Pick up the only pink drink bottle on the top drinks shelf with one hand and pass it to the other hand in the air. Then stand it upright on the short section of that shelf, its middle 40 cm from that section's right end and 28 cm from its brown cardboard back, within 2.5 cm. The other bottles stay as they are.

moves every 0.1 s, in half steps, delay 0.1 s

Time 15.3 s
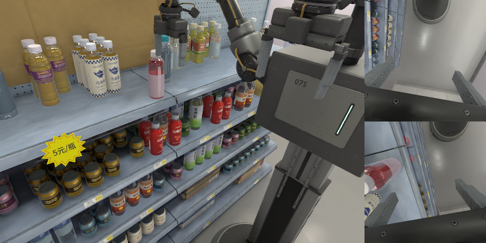C534 R490563435500600500567500426110e523495491 L552544351500600500567500426110e623481344

hold
R501500502498496501500 L499506506503494498500
R499500503496490500500e509500511 L494516513508486495500
R498500508491480501500e519502523 L488532529518470491500
R496500512486470500500 L479550546526454486500
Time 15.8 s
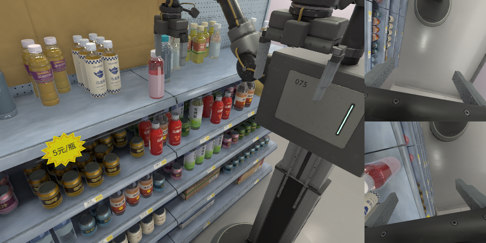C534 R490563436500600497571498430110e525495493 L551547354503600505573502432110e620482340

R495500518481460500500 L472564558534440483500
R495500518479454501500 L467572563539432480500
R494502520478452502500 L464572567541430479500
R497500521478452502500 L464572567541430479500
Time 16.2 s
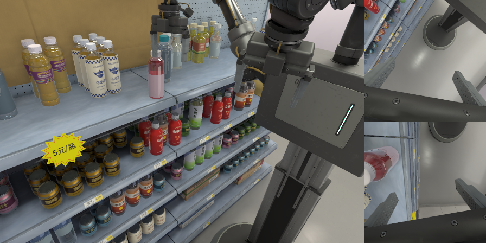C534 R489564440502599484588491454110e526501503 L545560366507595531595503469110e605497320

R498500520478452502500e512530545 L466570566541430479500
R501498521478452502500e521516534 L464570567541430479497
R499498522478450502500 L465568565543430478500
R494498525479452501495 L466560559543434475492
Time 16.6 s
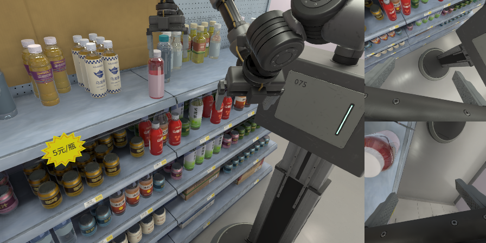C534 R489563444509595470599487490110e528506511 L537575380498581559598488519102e593522302

R483500530479452501500 L469554555546436469500
R474500533478452502490 L469548552549440465494
R465498538478452502500 L470546550549442462500
R461498543478452502496 L470544547549444462494
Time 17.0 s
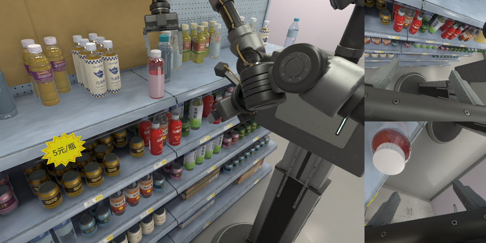C534 R483563451520590461597489523096e528508513 L531584390488561578578457546090e587549292

R459496544479452501500 L472544546549444462500
R458498545479450501496 L470542542549444462495
R458498543481452503500 L469544541549444462500
R460498542481454503500 L468544539551444461494
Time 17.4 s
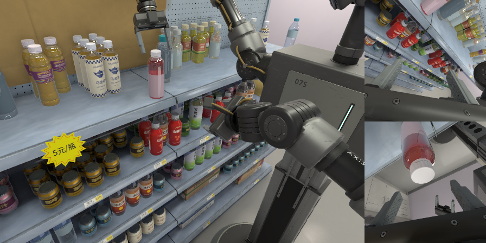C534 R476563458531585457586494550092e524500500 L526591397472542586549429550085e586576290

R467498535482462502500 L468544539551444461500
R477498527487472501500 L468544539549444462495
R488500515492484503500 L470544538548446463500
R496500509498494501497 L471544537546448464500
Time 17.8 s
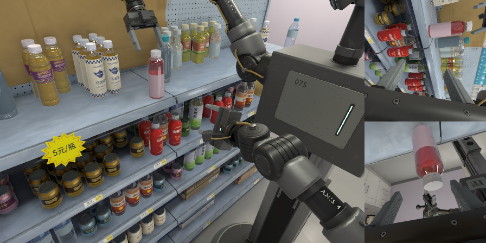C534 R471563463539581456574500567092e518497487 L519600404449524583512407534074e588601296

R502500503500500500497 L477538531539456471500
R503500501500500500497 L482528521528466477500
L489516509516480488500
L495508503507492496497
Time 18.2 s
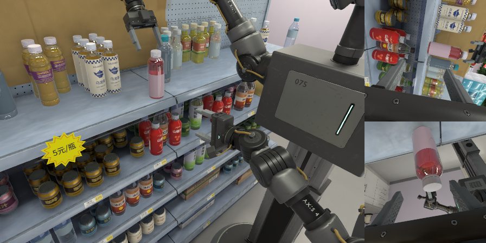C534 R471563464540581456574500567089e518497487 L516606408434517573490401514074e590617305

L500502500502498499497
L502500499500500500497
hold
hold
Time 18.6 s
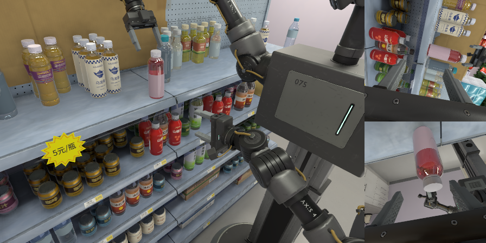C534 R471563464540581456574500567089e518497487 L515606408434517573490401513071e590618305

hold
hold
R506506501
R513514501
R523532500500502500500
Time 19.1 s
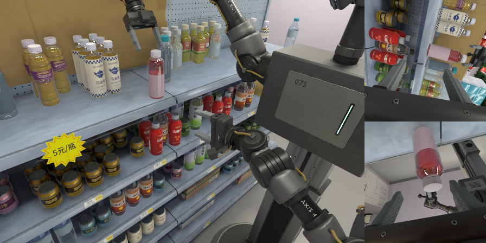C534 R472564464540581456574500567089e518497489 L515606408434517573490401513071e590618305

R528548499500502500497
R527562495
R521564489
R515558486
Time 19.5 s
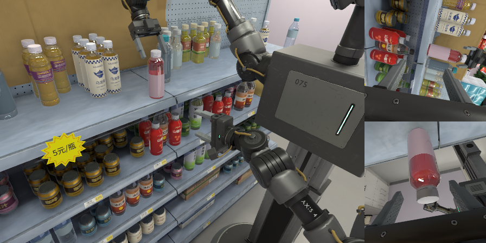C534 R477573463539581456575500567086e519505502 L516606408434517573490401513071e590618305

R510548486
R508534490
R506522494
hold
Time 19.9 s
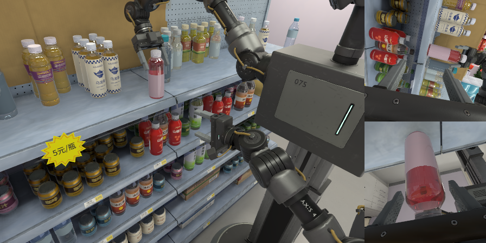C534 R478581461539581456574500567086e518511508 L515606408434517573490401513071e590618305

R502504499
hold
R502500499500500500494
hold
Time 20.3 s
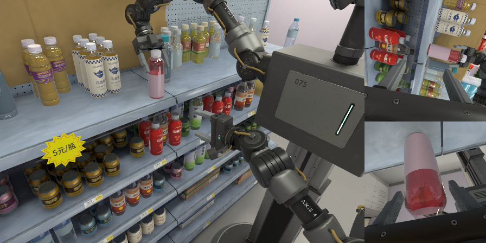C534 R479582461539581456575500567086e518511508 L515606408434517573490401513071e590618305

R502498499500500500494
R500498500500500500494
hold
R500500500500500500494
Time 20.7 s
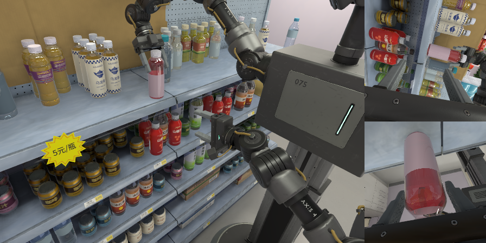C534 R479582461539581456575500567074e518511508 L516606408434517573490401513071e590618305

hold
R502500499500500500494
hold
R502500499500500500494
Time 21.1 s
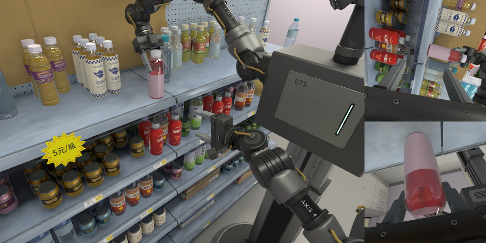C534 R479582461539581456575500567063e518511508 L515606408434517573490401513071e590618305

hold
hold
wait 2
R494500506
R490500514
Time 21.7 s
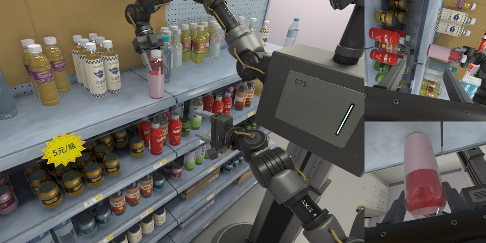C534 R478582461539581456575500567063e518511508 L516606408434517573490401513071e590618305

R479500523504500502500
R477500527506500506500
R485498517513500509500
R499498503518500514500
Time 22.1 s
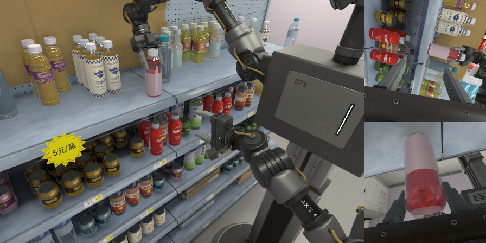C534 R475582465537583459575500567063e517508504 L515606408434517573490401513071e590618305

R517498485524498520500
R525500475528500525500
R530502472530500526500
R529504470529500527500
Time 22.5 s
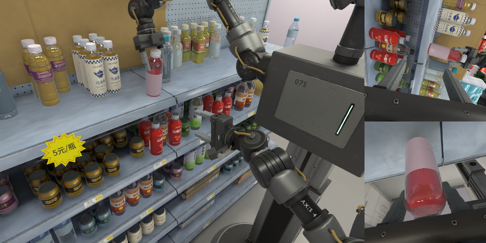C534 R478583462523594474574500567063e523505506 L516606408434517573490401513071e590618305

R527508471528500525500e519484497
R526510470528500525500e507492496
R526514470528500525500e494498490
R524516471528500525500e486496481
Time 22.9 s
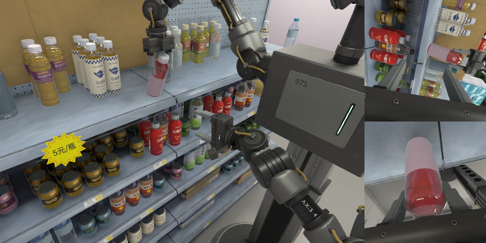C534 R484585455504600496574500567063e525503505 L516606408434517573490401513071e590618305

R524520471527500523500e483484466
R525524468527500523500e476480451
R524530466525500522500e466482439
R520536464523500518504e455488429
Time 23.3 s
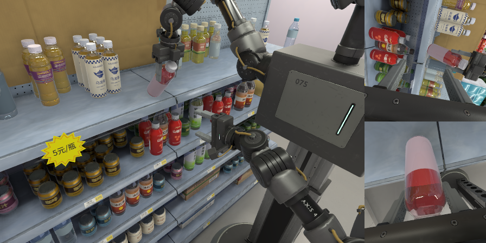C534 R488588450489599513575500567063e521499495 L516606408434517573490401513071e590618305

R514542463516500514500e449498430
R509544469511498510500e454500434
R499544479506498506500
R490542495
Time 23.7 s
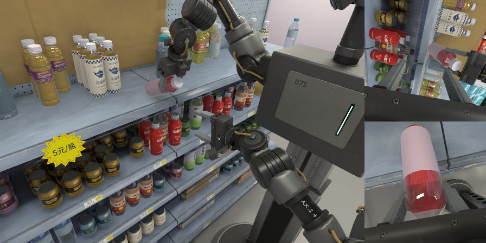C534 R490597444480595523574499567062e513498482 L515606408434517573490401513071e590618305

R479544508500500500504
R471546521
R467546526
R470542524
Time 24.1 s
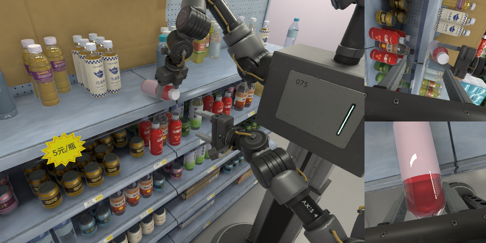C534 R485604447480595523574499567061e506503481 L516606408434517573490401513071e590618305

R482532516
R493522507
R499510503
hold
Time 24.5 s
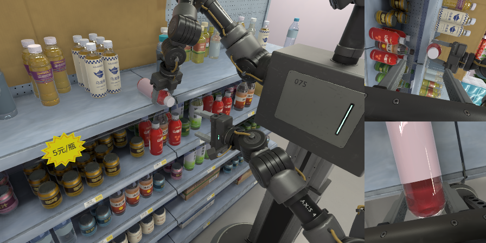C534 R482609449480595523574500567062e503507483 L516606408434517573490401513071e590618305

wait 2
R500502500
R500500500499500498510
R500500500499500498506
hold
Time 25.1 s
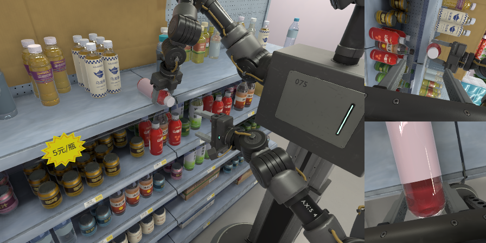C534 R483609449480595523574500567062e503507483 L516606408434517573490401513071e590618305

hold
hold
hold
R502500499500500500516
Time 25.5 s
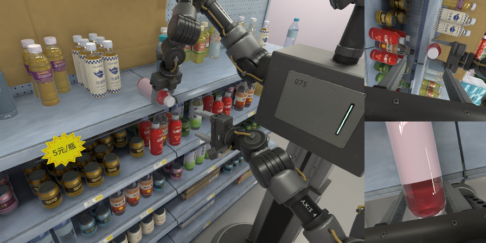C534 R482609449480595522574499567068e503507483 L515606408434517573490401513071e590618305

hold
hold
hold
hold
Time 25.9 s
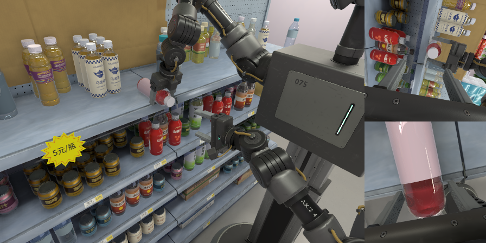C534 R482609449480595522574499567084e503507483 L515606408434517573490401513071e590618305

hold
R501488502
R499476503 L500500500
R497456502 L499500503
R493440504497500499500 L495498510501500502500
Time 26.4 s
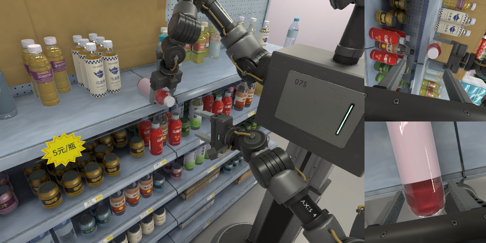C534 R482606449480595522574499567084e506505485 L515606408434517573490401513071e590618305

R483422503496500498500 L483498525505500504500
R471414506494500494504 L471498544506500506500
R457408506493500493500 L455496564510500508500e472520565
R445406506489502490500 L444494576513500509500
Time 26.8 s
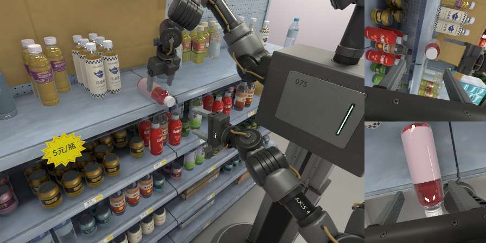C534 R479591450483597520574500567088e514501490 L512606414433513573492401510071e587620313

R441408504489502490500 L440496580514500510500
R446416504490500492500 L445494575513500509500
R462434503492500495500 L459496559510498508500
R476454499495500496503 L472496539508498505500
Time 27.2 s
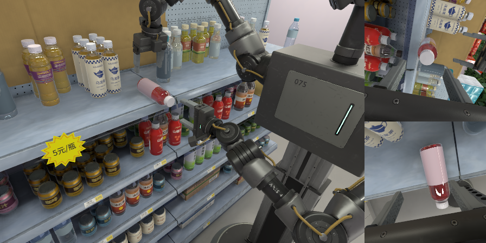C534 R468575451489599513574500567088e518497488 L500605428433503574498400502071e581623329

R488476500e508488486 L488498519
R494492499500500500500e505492490 L496498505501500502500
hold
hold
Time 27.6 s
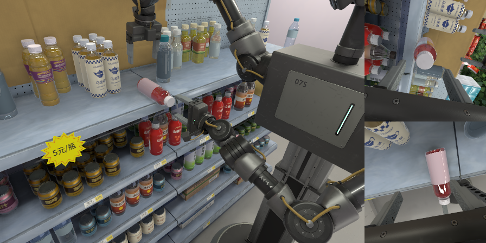C534 R466570451490599511574500567091e519495486 L498604432433500574500400500071e581624332

L500500500
hold
hold
Le494486490
Le482464476
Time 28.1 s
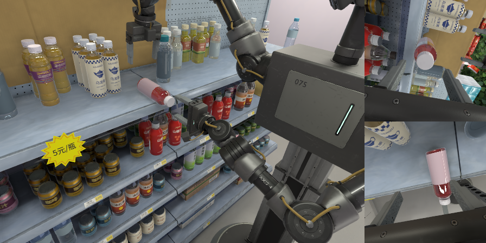C534 R466570451490599511574500567091e519495486 L498604432433500574500400500071e580623331

Le474444467
Le472434466
Le470428471
L501500502e473432479
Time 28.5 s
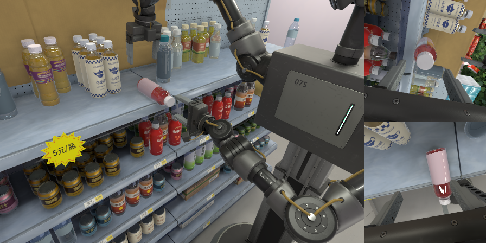C534 R465570451490599511574500567091e519495486 L498604432433500574500400500071e575612325

L497498507e480454494
L491500513e488480507
L482500521e487494525
L475500528
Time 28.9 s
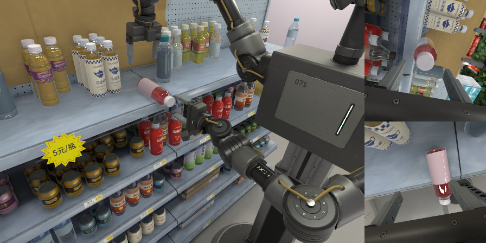C534 R466570451490599511574500567091e519495486 L496604434433500574500400500071e572606326

L472498534
L472498534
L478498528
L482500521
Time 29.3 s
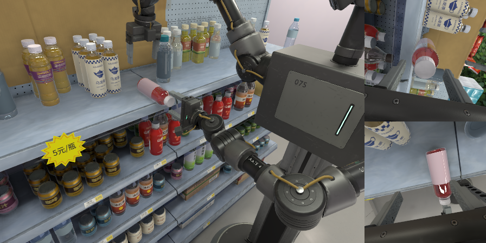C534 R465570451490599511574500567091e519495486 L491604440433500574500400500071e569605334

L489500512
L494500509e500506514
Le503508508
hold
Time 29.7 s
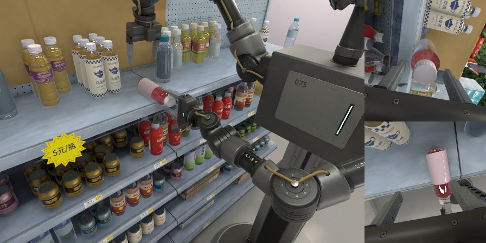C534 R465570451490599511574500567091e519495486 L489604442433500574500400500071e569606337

hold
L500500500500500500460
L500500500500500500460
L500498500500500500460
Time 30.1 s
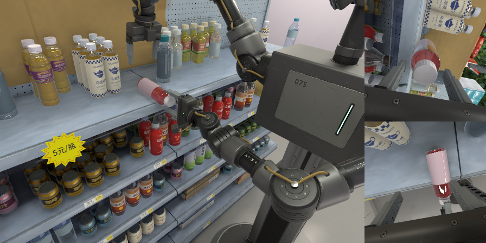C534 R465570451490599511574500567091e519495486 L489604442433500574500400500048e569606337

L502498499500500500460
L502498499500500500460
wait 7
L503494498
L501492497
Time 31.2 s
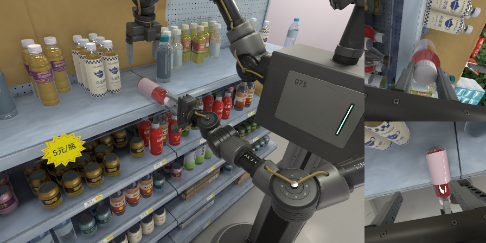C534 R465570451490599511574500567091e519495486 L489604442433500574500400500039e569606337

L501484497
L501480497
L501474497503500501500
L501472497
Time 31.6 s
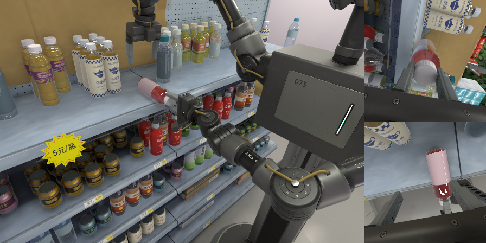C534 R465570451490599511574500567091e519495486 L489602442433502574499400502039e568603336

L502476499505500504500
L502482499
L502488499506500506500
hold
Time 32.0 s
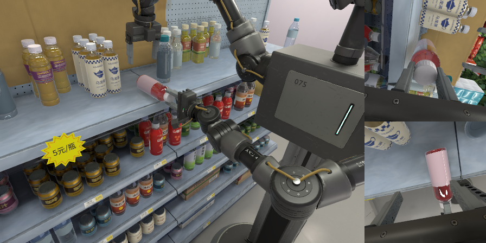C534 R465570451490599511574500567091e519495486 L489599442433501574499400501039e568602335

hold
hold
L498488497
L494480490
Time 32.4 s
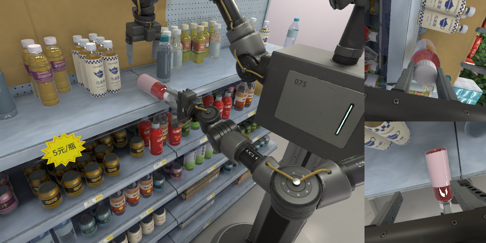C534 R465570451490599511574500567091e519495486 L488599441433501574500400500039e568602335

L486464481
R502502499501500502500 L480452472
R503512498506500506500 L475444468
R505524497514500510500 L475444468505500504500
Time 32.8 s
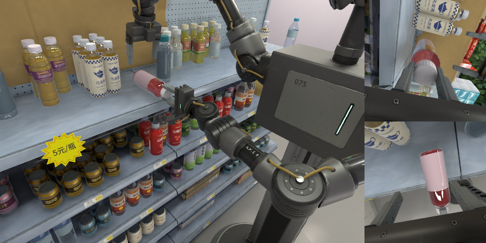C534 R465571451489599512575500567091e519495486 L485591437433501574500400500039e567597333

R507536496521500518500 L481456474
R508544495527500523500 L489466483
R508550495527500523500 L496482490
R508550495522498519496
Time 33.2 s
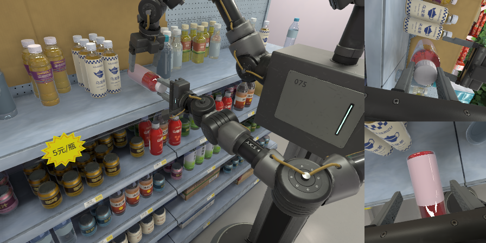C534 R466579450476593527575500567091e516494480 L482585434433500574500400500039e566593331

R505548497515500512500
R503542498507500507495 L500496500
R502532499
R503520501501500502500
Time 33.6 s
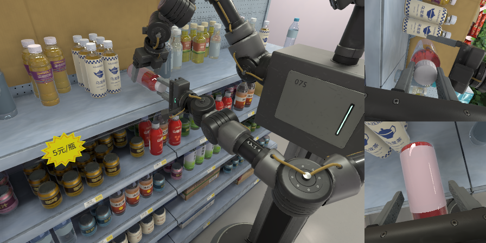C534 R467588450470589533574500567086e512496475 L481585433433500574500400500039e566593331

R503510501
hold
hold
R503498498500500500460
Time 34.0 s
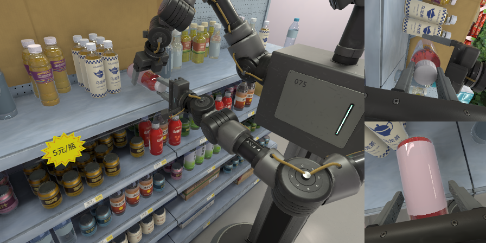C534 R467589450470589534575500567086e511496474 L482585433433500574500400500039e566593331

R502498499500500500460
R502498499500500500460
R502498499500500500460
R502498499500500500460
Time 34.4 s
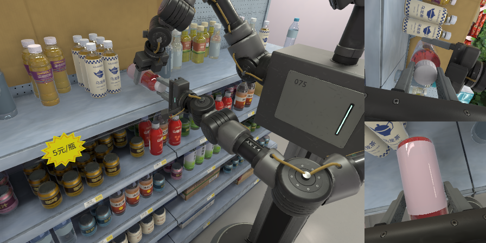C534 R467589450470589534575500567062e511496474 L482585434433500574500400500039e566593331

R502498499500500500490
R503498501500500500490
R503500501500500500490
hold
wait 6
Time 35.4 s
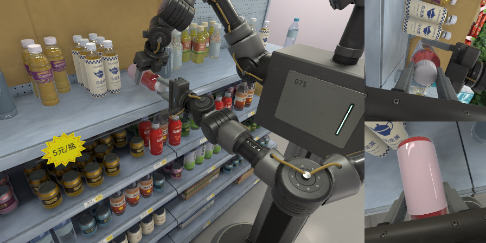C534 R467589450470589534575500566062e511496474 L482585434433500574500400500039e566593331

R504498500
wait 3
L502498499500500500517
hold
hold
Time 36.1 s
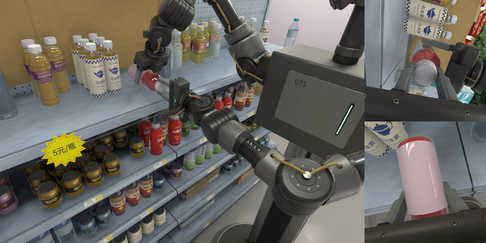C534 R467589450470590533575500567062e511496475 L482585433433500574500400500051e566592331

hold
L505500497
L512500490
L523498476
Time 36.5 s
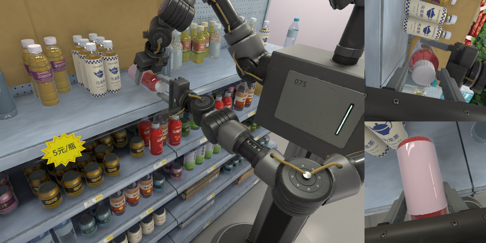C534 R467589450470589534575500567062e511496474 L483585432433500574500400500056e566593330

L536498459
R499494494497504502500 L548498444500500500507
R494496490490508504500 L559498432e533506420
R485496483480516506500 L564498429500500500514e538504417
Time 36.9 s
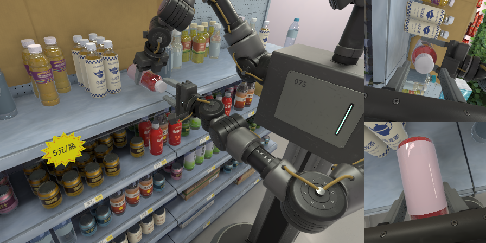C534 R466589449470590532576502565062e511497475 L490585424433500574500400500056e571595319

R476498477470526509500 L565498431e542504420
R467498474464532511500 L555500444500500500503e538504433
R463498471461536513500 L540500458
R462498470458536512500 L523500476
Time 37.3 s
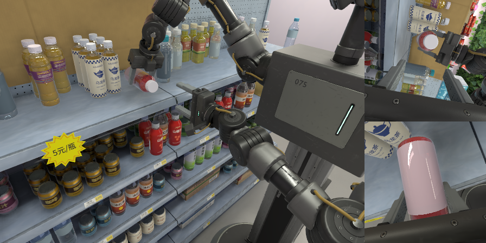C534 R459590444469594515587522543062e509501482 L501585412433500574500400500072e578595306

R461498468458536512500
R461498468458534512500
R462496470461534513500 L503498501
R462494470459536514500
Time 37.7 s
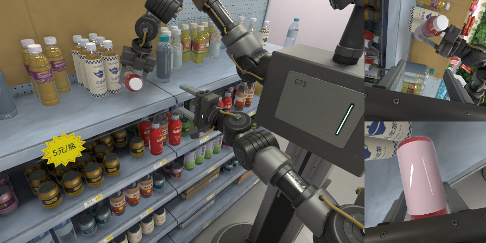C534 R453590439464593500592535518062e506508491 L502585411433500574499400500072e579595305

R462494470458536512500
R462494470458536512500
R462494470460534511500
R460494471461536513500
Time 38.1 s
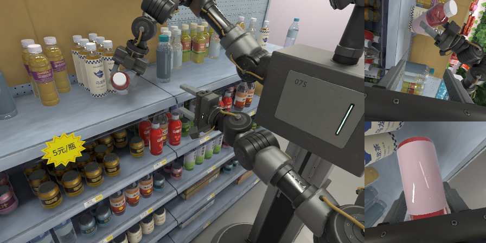C534 R445590433456588484589542485062e504515497 L502585411433500574500400500072e579595304

R460492471458536512500
R460492471458536512500
R459492472458536512500
R455492469461536513500
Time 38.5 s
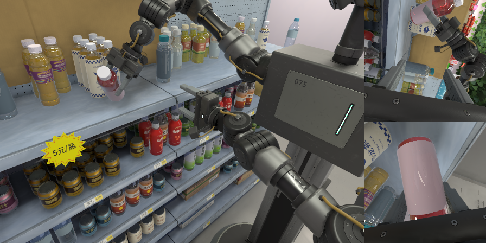C534 R437589427444579473579540453062e501523500 L502585411433500574500400500072e579595304

R448492466461536513500
R443492462461534513500
R437492459458534512500
R433492457458534512500
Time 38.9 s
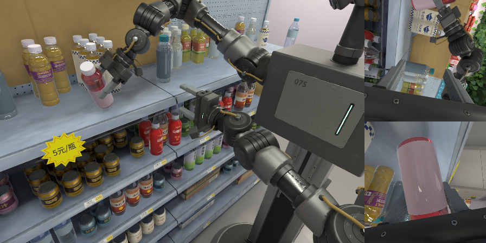C534 R425589421432566469562529427062e496527498 L502585411433500574500400500072e579595304

R430492456458536512500
R433492457461536513500
R437492459461534513500
R444496464465528512500
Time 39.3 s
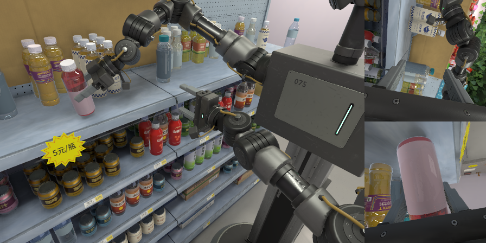C534 R410588412419551471538508408062e490529488 L502585411433500574500400500072e579595305

R460504473475522509500
R476512484484514505500
R492516491
R501516497
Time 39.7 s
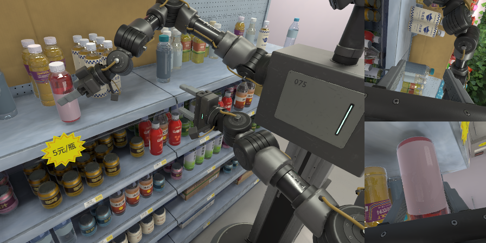C534 R405591409415546473530500405062e486531482 L502585411433500574499400500072e579595304

R504512500
R504506500
hold
R503502501500500500500
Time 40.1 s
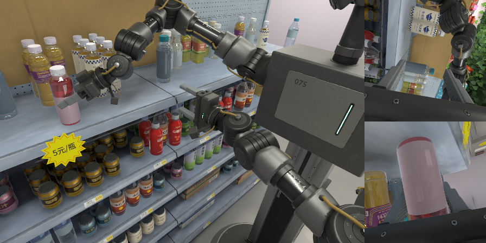C534 R406593409415545473530500405062e485532482 L502585411433500574500400500072e579595304

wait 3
R502502499
L500500500
hold
hold
R502502499500500500524 L500500500
hold
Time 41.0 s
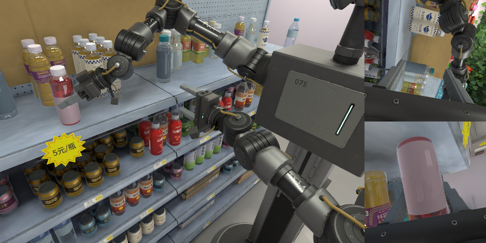C534 R406593409415545473530500405071e485532482 L502585411433500574500400500072e579595305

hold
hold
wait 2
R507496503
R516490507
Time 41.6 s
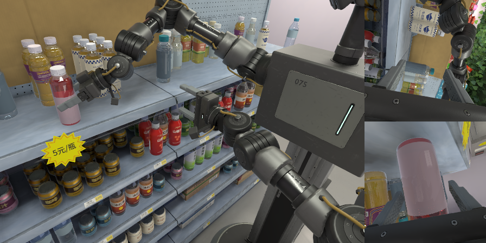C534 R406593409415545473530500405086e485532482 L502585411433500574500400500072e579595305

R532480510500500500507
R555470515
R574462520501500497510
R588454520501500494500
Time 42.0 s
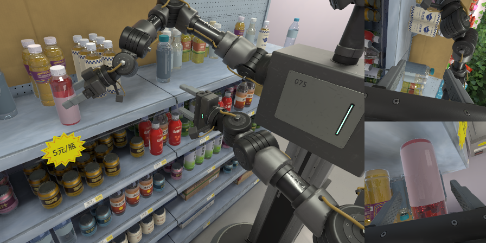C534 R413589411415545473530500405096e489530487 L502585411433500574500400500072e579595305

R593448517502502492500
R596446513504502491500
R581454508504502491500
R561466507504500491500
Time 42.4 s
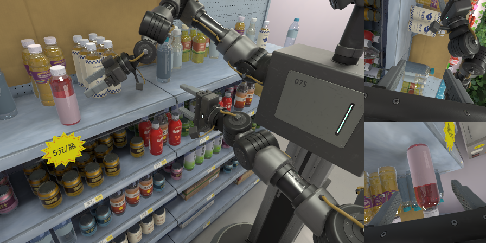C534 R432579415418550474530500405096e496520490 L502585411433500574500400500072e579595305

R535480504
R515490502
hold
R500500500
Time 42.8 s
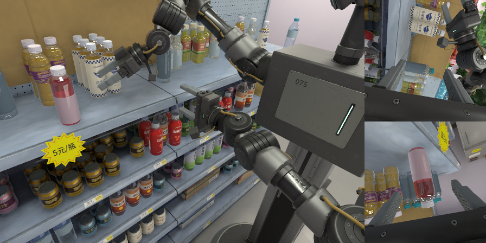C534 R437576416419553474530500405096e498517491 L502585411433500574500400500072e579595305

hold
hold
hold
hold
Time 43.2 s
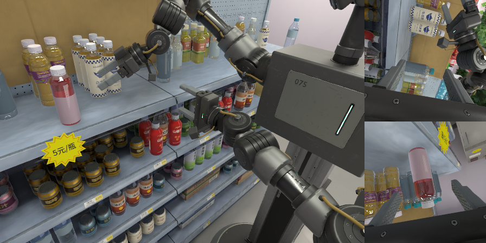C534 R437576415419553474530500405096e499517491 L502585411433500574500400500072e579595305

hold
hold
hold
hold
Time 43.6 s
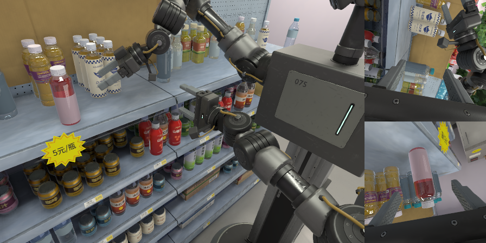C534 R437576416419553474530500405096e499517491 L502585411433500574500400500072e579595305

hold
hold
hold
hold
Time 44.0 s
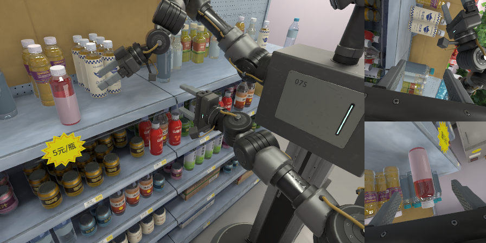C534 R437576416419553474530500405096e499517491 L502585411433500574500400500072e579595305

done
